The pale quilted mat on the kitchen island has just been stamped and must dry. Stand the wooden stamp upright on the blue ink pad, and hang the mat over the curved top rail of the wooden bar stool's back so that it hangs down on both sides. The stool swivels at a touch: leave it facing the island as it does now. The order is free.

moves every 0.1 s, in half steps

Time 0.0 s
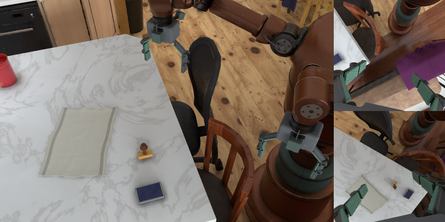C548 R492696482500600500586500449138e529669554 L577708380500600500586500449138e666655377

R502500499500500500460
R497510492498496501460
R490524482495490503460
R477548467489482505460
R466570451483476507460e491532504
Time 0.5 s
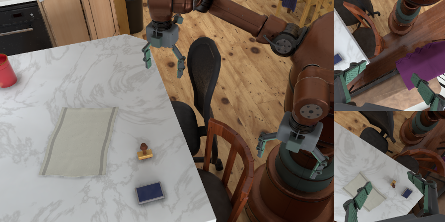C548 R490701479498600497589500455111e528671554 L577709380500600500586500449138e665655377

R459588438480470509460e493528505
R455596432478466511460
R454600427475464510464
R450602425472462510500e480560492 L503498500
R450604422471462508500e472582485
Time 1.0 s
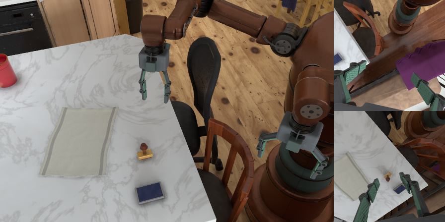C548 R480721465496598480597500478066e527676554 L577708380500600500586500449138e666655377

R450604422472462505500
R452604421471464503500
R453604423472464502500
R458608429475468503500
R465610436480474502500
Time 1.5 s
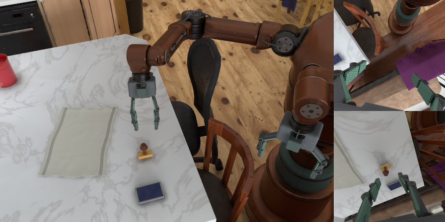C548 R471741451502593463600499501062e521698547 L577708381500600500586500449138e666655377

R479606449485482503500
R490596461491490501500
R498576472
R502560479
R502538486
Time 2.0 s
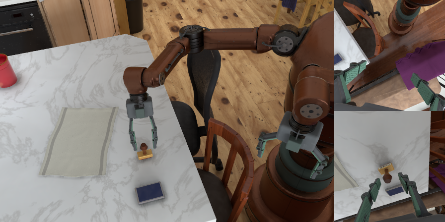C548 R469761442505590457599499510062e520712542 L577708381500600500586500449138e666655377

R501520492
hold
hold
hold
hold
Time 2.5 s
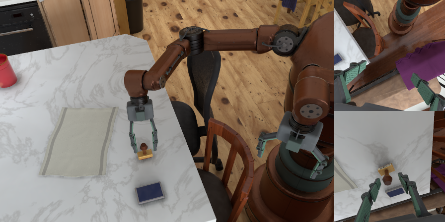C548 R469763442504590457600500510062e520713541 L577708381500600500586500449138e666655377

R501500502500500500482
R497504502
R492506506500500500460
R492506506500500500460
R495502503500500500460
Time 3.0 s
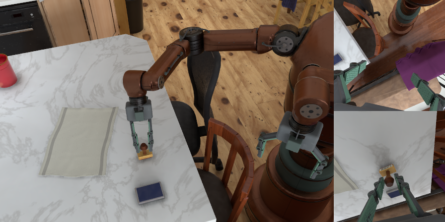C548 R467764442504590457600500510032e520714541 L577709381500600500586500449138e666655377

R500500500500500500464
hold
hold
hold
hold
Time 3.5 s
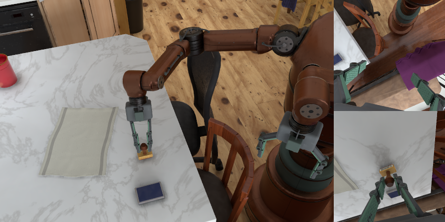C548 R467764442504590457600500510029e520714541 L577708381500600500586500449138e666655377

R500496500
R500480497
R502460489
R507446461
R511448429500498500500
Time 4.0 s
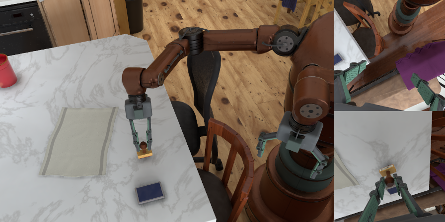C548 R467759441504590457600500510029e519712539 L577708381500600500586500449138e666655377

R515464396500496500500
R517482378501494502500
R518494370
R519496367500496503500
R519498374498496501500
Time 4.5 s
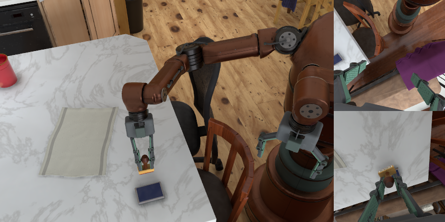C548 R471755414506591458599499513010e516715517 L577708381500600500586500449138e666655377

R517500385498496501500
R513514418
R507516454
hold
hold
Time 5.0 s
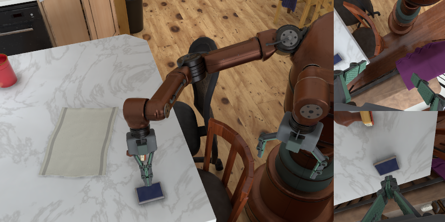C548 R473757401507591458599500515000e517717501 L577709380500600500586500449138e666655377

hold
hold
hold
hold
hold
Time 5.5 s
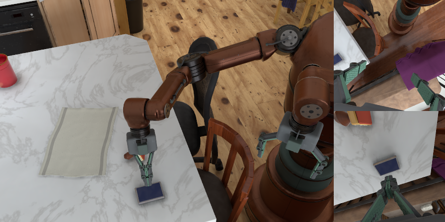C548 R473757401506590458599500515000e517717501 L577708380500600500586500449138e666655377

R501498502500498500540
R497498507503492500540
R493498515506484501540
R487496526508474501540
R481496535511466502540
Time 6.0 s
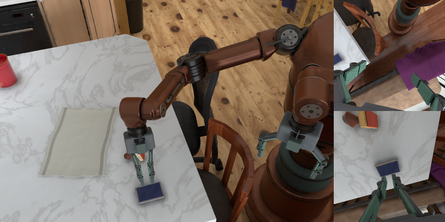C548 R471757403510592461597500524024e517716500 L577708381500600500586500449138e666655377

R477494543513460505536
R475494544515456507500
R476494546515456507500
R475494547515456507500
R475494547513456508500
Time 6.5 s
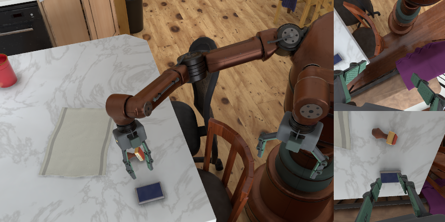C548 R466756413516595475585500553056e517710494 L577708381500600500586500449138e666655377

R475494547512454511500
R475496547512454511500
R475496547512454511500
R473496546511454512500
R473494546510454515500
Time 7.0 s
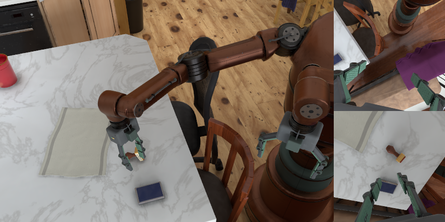C548 R460755423515598488563500578056e517705489 L577709380500600500586500449138e666655377

R473494546510454515500
R473494548510456515500
R473494546508456514500
R472496547506456515500
R473500546505454514500
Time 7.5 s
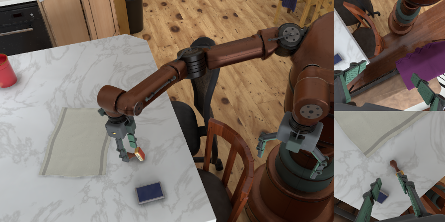C548 R454754432507600497534500594056e516703492 L577709380500600500586500449138e666655377

R475508547505454514500
R477528543503458515500
R483554539502462513500
R492578527501474509500
R500590514
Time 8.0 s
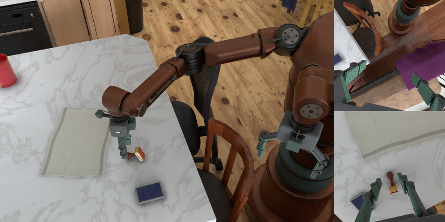C548 R450763440498600500508500600056e515706502 L577708381500600500586500449138e666655377

R504580502e504532512
R504562499e502522506
R502536499
hold
hold
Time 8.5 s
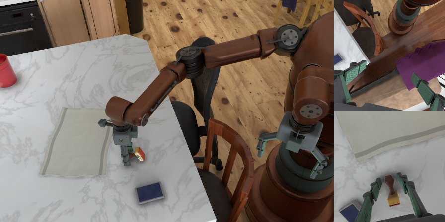C548 R451774440498600500507500600056e516711503 L577708381500600500586500449138e666655377

hold
hold
hold
hold
R503498500
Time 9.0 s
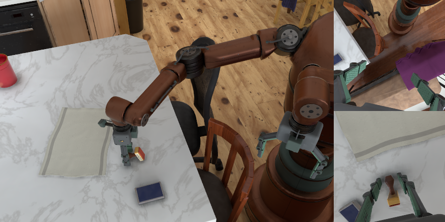C548 R451774440498600500507500600056e516711503 L577708381500600500586500449138e666655377

R503496500
hold
hold
hold
R502498499500498500488
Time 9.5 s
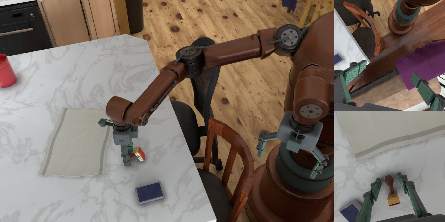C548 R451774440498600500507500600056e516711504 L577708381500600500586500449138e666655377

R502498499500496500460
R502500499500498500460
R502500499500498500460
R502500499500500500460
R502498499500500500465
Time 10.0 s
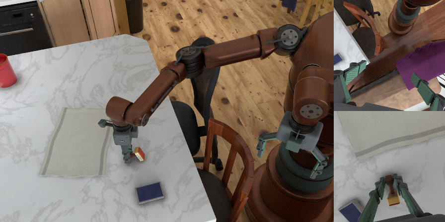C548 R451774440498600500506500600030e516711503 L577709381500600500586500449138e666655377

hold
hold
hold
R501496502
R507484503500502500500
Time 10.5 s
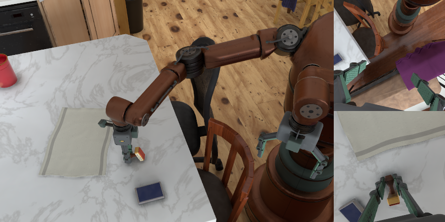C548 R451774440498600500506500600029e516711503 L577708381500600500586500449138e666655377

R515474507500508500500
R532474514500518500500
R550482523500526500500
R567492529500534500500
R575496533499538498500
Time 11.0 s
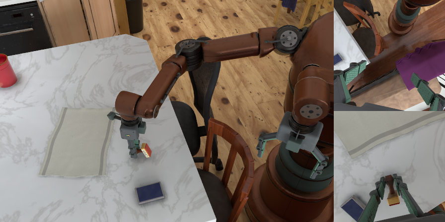C548 R460770444497600500521500598029e515710513 L577709381500600500586500449138e666655377

R577500534500540497500
R577500534500540497500
R571504531500536497500
R560508526500530497500
R541516517500520497500
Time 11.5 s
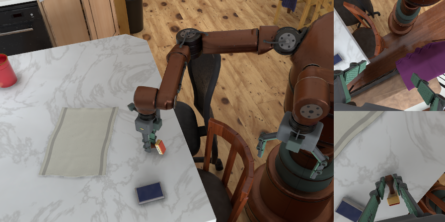C548 R473770450498600501544500590029e516708529 L577708381500600500586500449138e666655377

R523522508499512498521
R508520501
R503512500500502500500
hold
hold
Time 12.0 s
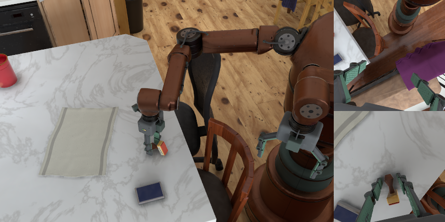C548 R476774451498600501549500587050e517709531 L577708381500600500586500449138e666655377

R500498500
R500498500499500498500
R500496500492500486500
R498494501485500472500
R497492502479500463500
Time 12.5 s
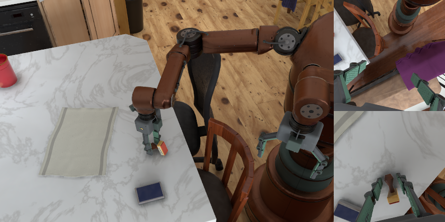C548 R475773451507600496549500587050e517709531 L577708381500600500586500449138e666655377

R497492502477500460500
R498494501476500458500
R498494501476500458500
R497498502476500458500
R497500502476500458500
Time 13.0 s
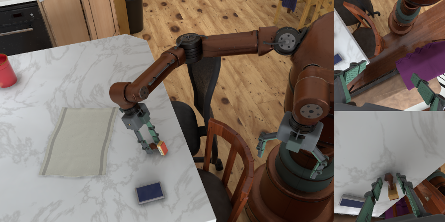C548 R475772451536591479549500587050e516712527 L577708381500600500586500449138e666655377

R495502503477500457500
R497502502480500461500
R500502500485500472500
hold
hold
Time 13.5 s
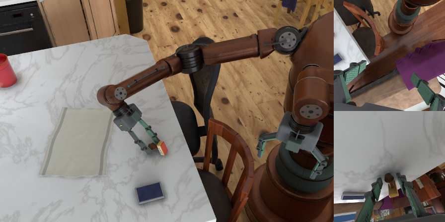C548 R474773451555578469549500587050e516716515 L577709380500600500586500449138e666655377

R501498502
hold
hold
hold
R497500502500496500494
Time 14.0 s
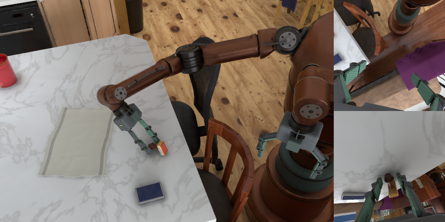C548 R474773452555578469549500587050e516716515 L577709381500600500586500449138e666655377

R494500502500492500460
R496500501500492500460
R497500500500496500460
R501500502501500502465
hold
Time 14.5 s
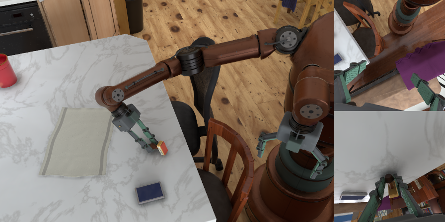C548 R473773452556578471546500589030e516716511 L577708381500600500586500449138e666655377

hold
R500498500500500500500
hold
R502496499
R502484499503496505500
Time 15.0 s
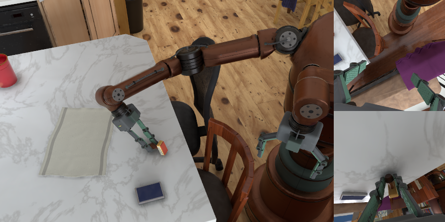C548 R473773452556578471546500589029e516716512 L577709381500600500586500449138e666655377

R500468500506494513500
R500446500512490524500e496466539
R502432499515488531500e495454548
R501430492516484537500
R501440484515484538500
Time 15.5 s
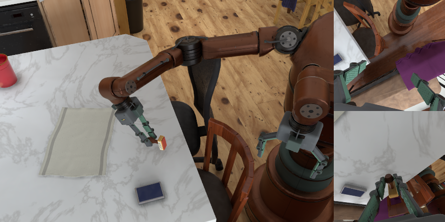C548 R473762451541590483538500592029e515709519 L577708381500600500586500449138e666655377

R502454474514484541500
R501466467514484541500
R504476461514484541500
R503482456513482542500
R504490453511482544500
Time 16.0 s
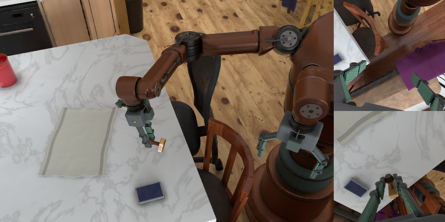C548 R473756444513599496527500596029e515705519 L577708381500600500586500449138e666655377

R503494452511484544500
R504494451508484543500
R504496451508484543500
R504496451507482544500
R504496451507482544500
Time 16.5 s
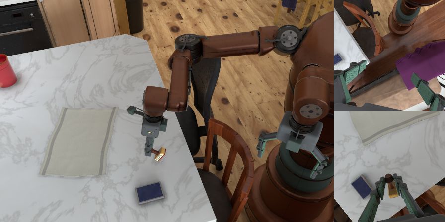C548 R474755434482598503515500599029e515705516 L577708381500600500586500449138e666655377

R503494449505484545500
R503494449505484545500
R505496448503484547500
R505496448502482545500
R504494451501484546500
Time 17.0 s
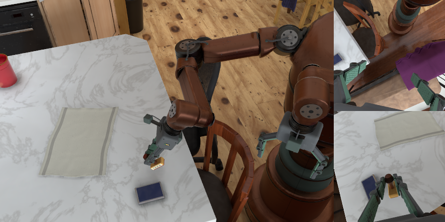C548 R474754423451587501503500600029e515709511 L577709380500600500586500449138e666655377

R504494451499484544500
R504494451498484546500
R505496448498482546500
R505496448498482546500
R505494448495482545500
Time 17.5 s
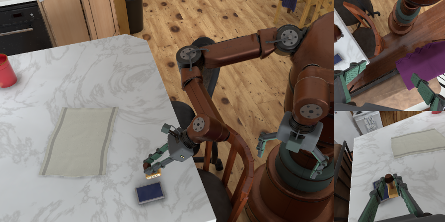C548 R475753413428569494492500600029e516713506 L577708381500600500586500449138e666655377

R506494449495484545500
R504494451493484546500
R504500451494484543500
R504506453492484540500
R505522465493488529500
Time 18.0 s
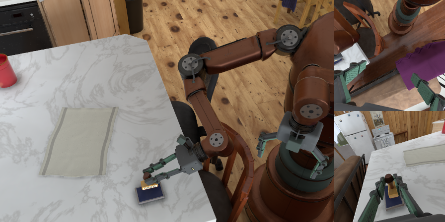C548 R476753402410540482480500598029e518720501 L577708380500600500586500449138e666655377

R503536480497492520500
R503538490
R500532497
R500520500
hold
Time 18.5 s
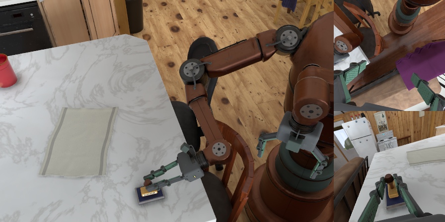C548 R476760400409534479478500597029e519725500 L577708380500600500586500449138e666655377

hold
hold
hold
R503498500500500500527
hold
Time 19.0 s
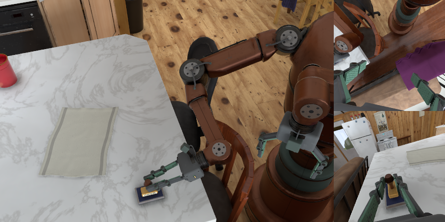C548 R476760400409535479478500597030e519725500 L577708380500600500586500449138e666655377

hold
hold
hold
R500498500
hold
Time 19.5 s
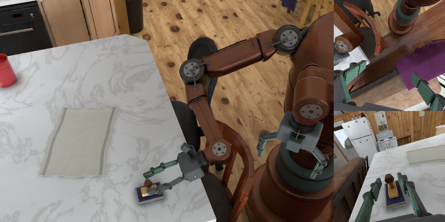C548 R476760400409534479478500597056e519725500 L577708381500600500586500449138e666655377

hold
hold
hold
R510478503
R517456507
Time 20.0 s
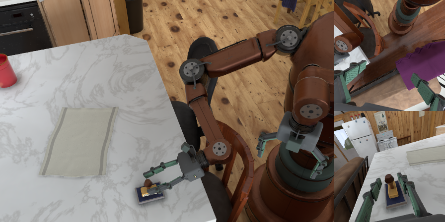C548 R476760400409535479478500597056e519725500 L577709381500600500586500449138e666655377

R520426525500502497500
R511416546501502494500
R480432575502506489500
R449464597503508483500 L503498498
R423494610503510480500e489436598 L515500487
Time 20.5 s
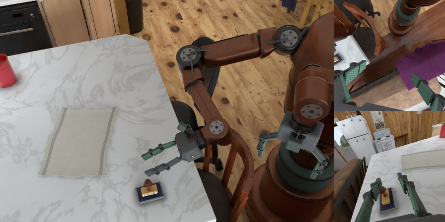C548 R474746413411541482481500598056e516716510 L577708380500600500586500449138e666655377

R413506613505510479500 L531500471
R413508613503510480500 L552500452
R413508613503510480500 L566500437
R413510613503510480500 L574500428
R411510614503510480500 L576498424
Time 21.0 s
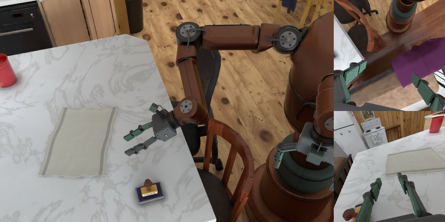C548 R455748436416554489487500599056e516702530 L588709369500600500586500449138e676656371

R411510614502508479500 L578498423e574502470
R411508614502508479500 L578498423
R414508614502508479500 L579500425
R414508614502510479500 L578500426
R413508613501510480500 L578500423
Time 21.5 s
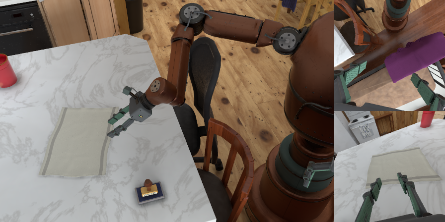C548 R436751460425566495494500600056e520689543 L604708353500600500586500449138e691657365

R411510614501510480500 L576500424
R411510614501510480500 L575500426
R413510613501510480500 L571500431e555504491
R413508613501510480500 L557498443
R413510613501510480500 L543500457
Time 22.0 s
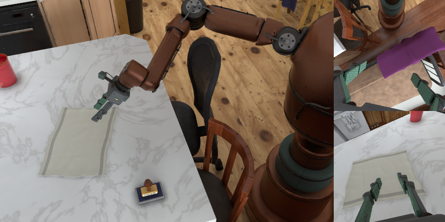C548 R418753483436577500500500600056e521685546 L619708339500600500586500449138e703659362

R413516610499510481500 L526500477
R417530605500508483500 L512500489
R430558581500506486500
R450582554
R471590528
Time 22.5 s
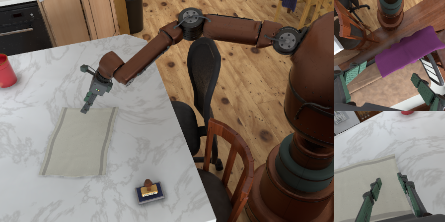C548 R403761501445583502505501600056e518693540 L621708337500600500586500449138e705659362

R485578510502502499500
R494556502
R500540500
R500522500e497506492
hold
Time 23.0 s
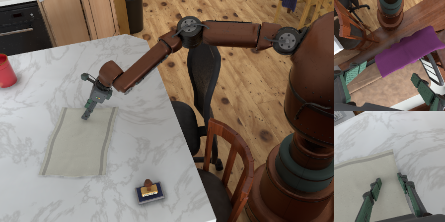C548 R401773502445584503506500600056e517700537 L621708337500600500586500449138e705659362

hold
hold
hold
hold
R502504499500500500490
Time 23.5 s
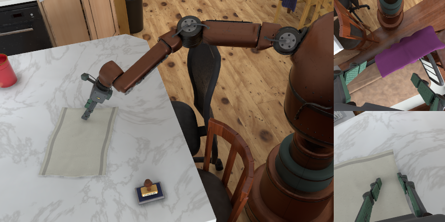C548 R401773502445584503506500600056e517699536 L621708337500600500586500449138e705659362

R500502497500500500490
R500502497500500500490
R501504494500500500490
R501504494500500500490
R501504494500500500490
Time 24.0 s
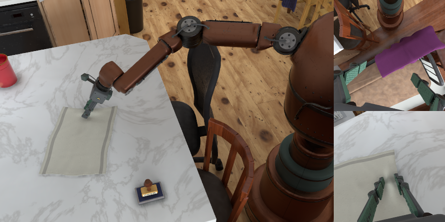C548 R401773502445583504506499600033e517700536 L621708337500600500586500449138e705659362

R501504494499500498490
R501504494499500498490
R501502494499500498490
R501502494500500500490
R502502496500500500490
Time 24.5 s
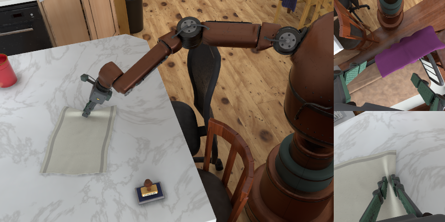C548 R401773501445583503506500600013e517700536 L621708337500600500586500449138e705659362

R502498496500500500492
R504478495500500500495
R509456491
R524434478
R539426468
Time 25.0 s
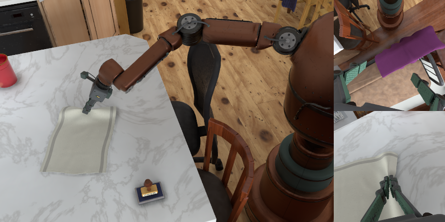C548 R403767498445583504506500600003e517697537 L621708337500600500586500449138e705659362

R544434465
R537450469500500500490
R523472481
hold
hold
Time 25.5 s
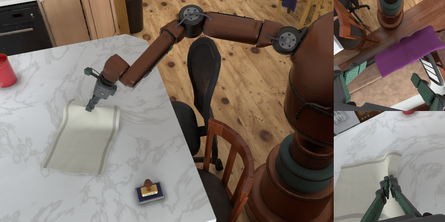C548 R409759494445583504506499600003e519690541 L621708337500600500586500449138e705659362

R502498499
hold
hold
R515486490500502500500
R530472477500506500500
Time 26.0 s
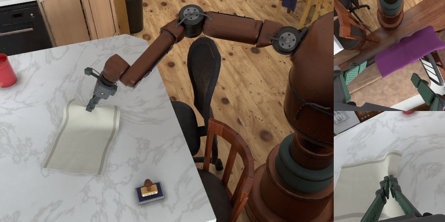C548 R409758493445583504506500600003e519690541 L621708337500600500586500449138e705659362

R552448459500510500500
R569432445499512498500
R579422435499514498500
R585418430499514498500
R587416429500516500500
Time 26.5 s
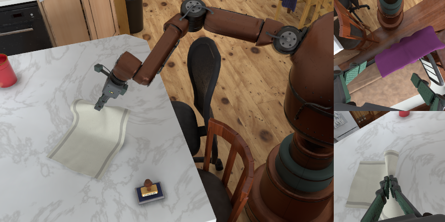C548 R424744481445583508515500599003e520684542 L621708337500600500586500449138e705659362

R589414428500516500500
R589414428500518497500
R589414428500516497500
R588414426500516497500
R589414428502516499500
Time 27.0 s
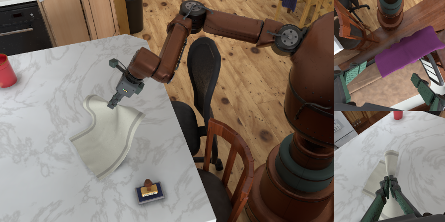C548 R442726466447583514526500597003e519682537 L621708337500600500586500449138e705659362

R589414428500518500500e483502431
R590414427500518500500e485498427
R590414427500518500500e487488416
R589416428502516499500e494468419
R585422433502516499500e500452420
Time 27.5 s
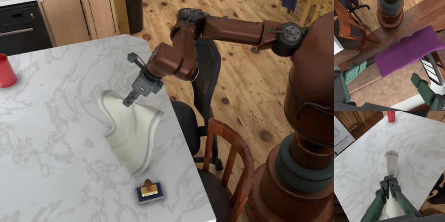C548 R459710453448583520536501593003e516681522 L621708337500600500586500449138e705659362

R580428436502516499500e508432428
R581434441499518498500e517414437
R583440444499520498500e526400443
R590442447499522498500e536388443
R602446448500526500500e545382439
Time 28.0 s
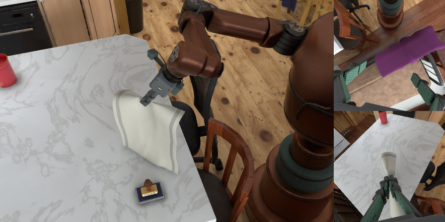C548 R476697440452583527548500588003e519664509 L621708337500600500586500449138e705659362

R614450450500530500500e553382433
R625458451500536500500e563386429
R631466457500540497500e567398428
R636478463500544497500e570410429
R637488469500546497500e569422432
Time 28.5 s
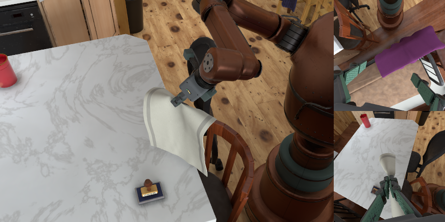C548 R504689429461583539570499571003e532641494 L621709337500600500586500449138e705659362

R639500476502548499500e572428435
R639506478500548500500e580428439
R636514485500546500500e576436449
R632520493499544498500e561454462
R626532505500540497500e540472474
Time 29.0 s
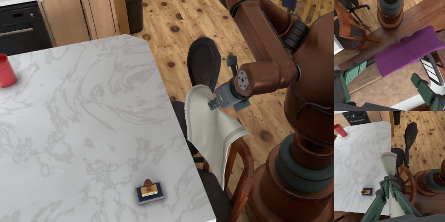C548 R533691426475583550589500545003e547627483 L621709337500600500586500449138e705659362

R618542515500538497500e526482484
R611552522500532497500e519486492
R608558525499528498500
R600564525499520498500
R595568524499514498500
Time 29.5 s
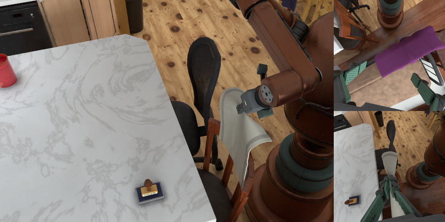C548 R555703430486583554597500526003e552624480 L621708337500600500586500449138e705659362

R588572521500506500500
R584576522
R581580521498502501500
R577582519
R574586519
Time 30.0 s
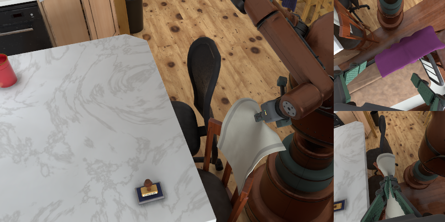C548 R572719434485583554597501524003e554624475 L621708337500600500586500449138e705659362

R570588517498500501500
R568590516
R565592516
R560596516e520526442
R553600516
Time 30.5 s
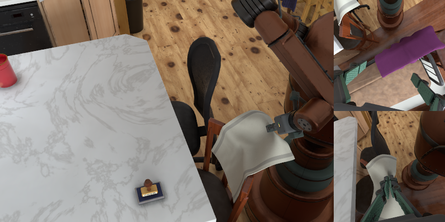C548 R585736437484583554597502525003e558629464 L621708337500600500586500449138e705659362

R542604512497502500500
R530606508
R515608504e509554440
R503602500e506554447
R494584499
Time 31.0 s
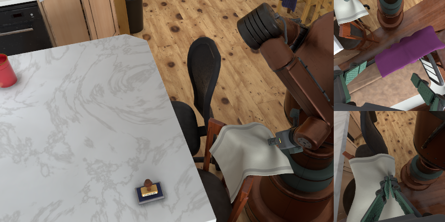C548 R591759439485583554597502524003e561639450 L621708337500600500586500449138e705659362

R492562499
R493534500
hold
R500502500
hold
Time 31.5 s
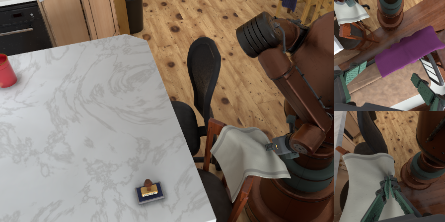C548 R589767439485584553597502524003e560643447 L621708337500600500586500449138e705659362

hold
hold
hold
hold
R500500500500500500540
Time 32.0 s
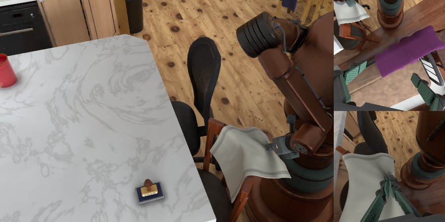C548 R590767439485584553597502524005e561643447 L621708337500600500586500449138e705659362

R500498500500500500540
R500496497500500500539
R502492496
R503478490
R506462484
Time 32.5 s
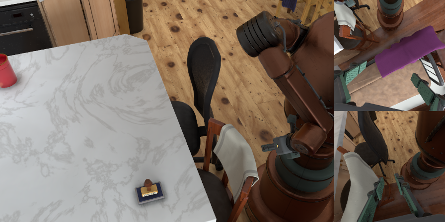C548 R590765438485584553597502524042e561643447 L621708337500600500586500449138e705659362

R509436474
R512414472e514460524
R514394475e517448535
R514384485e515442543
R514386492e511446544
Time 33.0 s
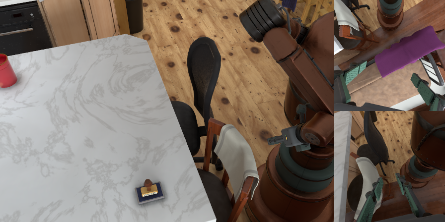C548 R592745433485584552597503524045e563634453 L621708337500600500586500449138e705659362

R512398499e509454540
R510420500
R506442501
R503468500
hold
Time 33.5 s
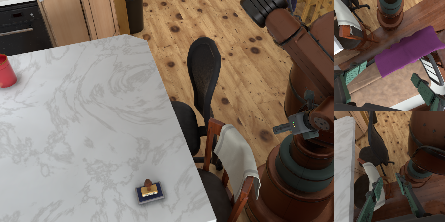C548 R594731433485584552597502524045e564627460 L621709337500600500586500449138e705659362

R501496502
hold
hold
hold
hold
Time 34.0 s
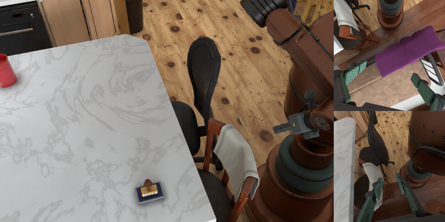C548 R594731433485584553597502524045e564627460 L621708337500600500586500449138e705659362

hold
hold
hold
hold
hold
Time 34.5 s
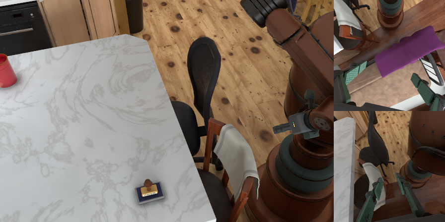C548 R594731433485584553597502524045e564627460 L621708337500600500586500449138e705659362

hold
hold
hold
hold
hold
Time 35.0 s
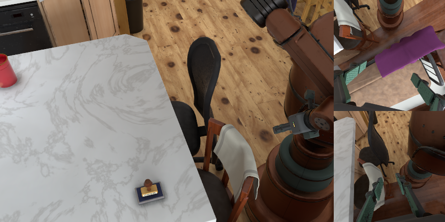C548 R594731433485584553597502524045e564627460 L621708337500600500586500449138e705659362

hold
hold
hold
hold
hold
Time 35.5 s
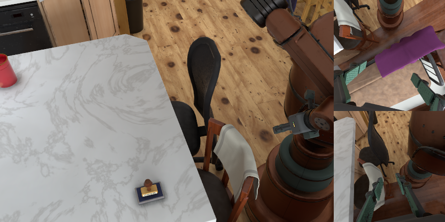C548 R594731433485584553597502524045e564627460 L621708337500600500586500449138e705659362

hold
hold
hold
hold
hold
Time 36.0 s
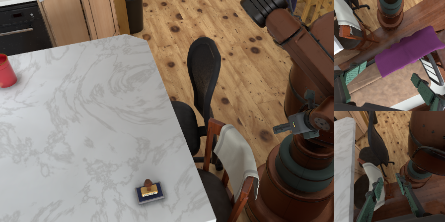C548 R594731433485584553597502524045e564627460 L621708337500600500586500449138e705659362

hold
hold
hold
hold
hold
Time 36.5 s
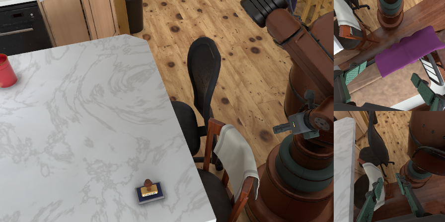C548 R594731433485584553597502524045e564627460 L621708337500600500586500449138e705659362

done
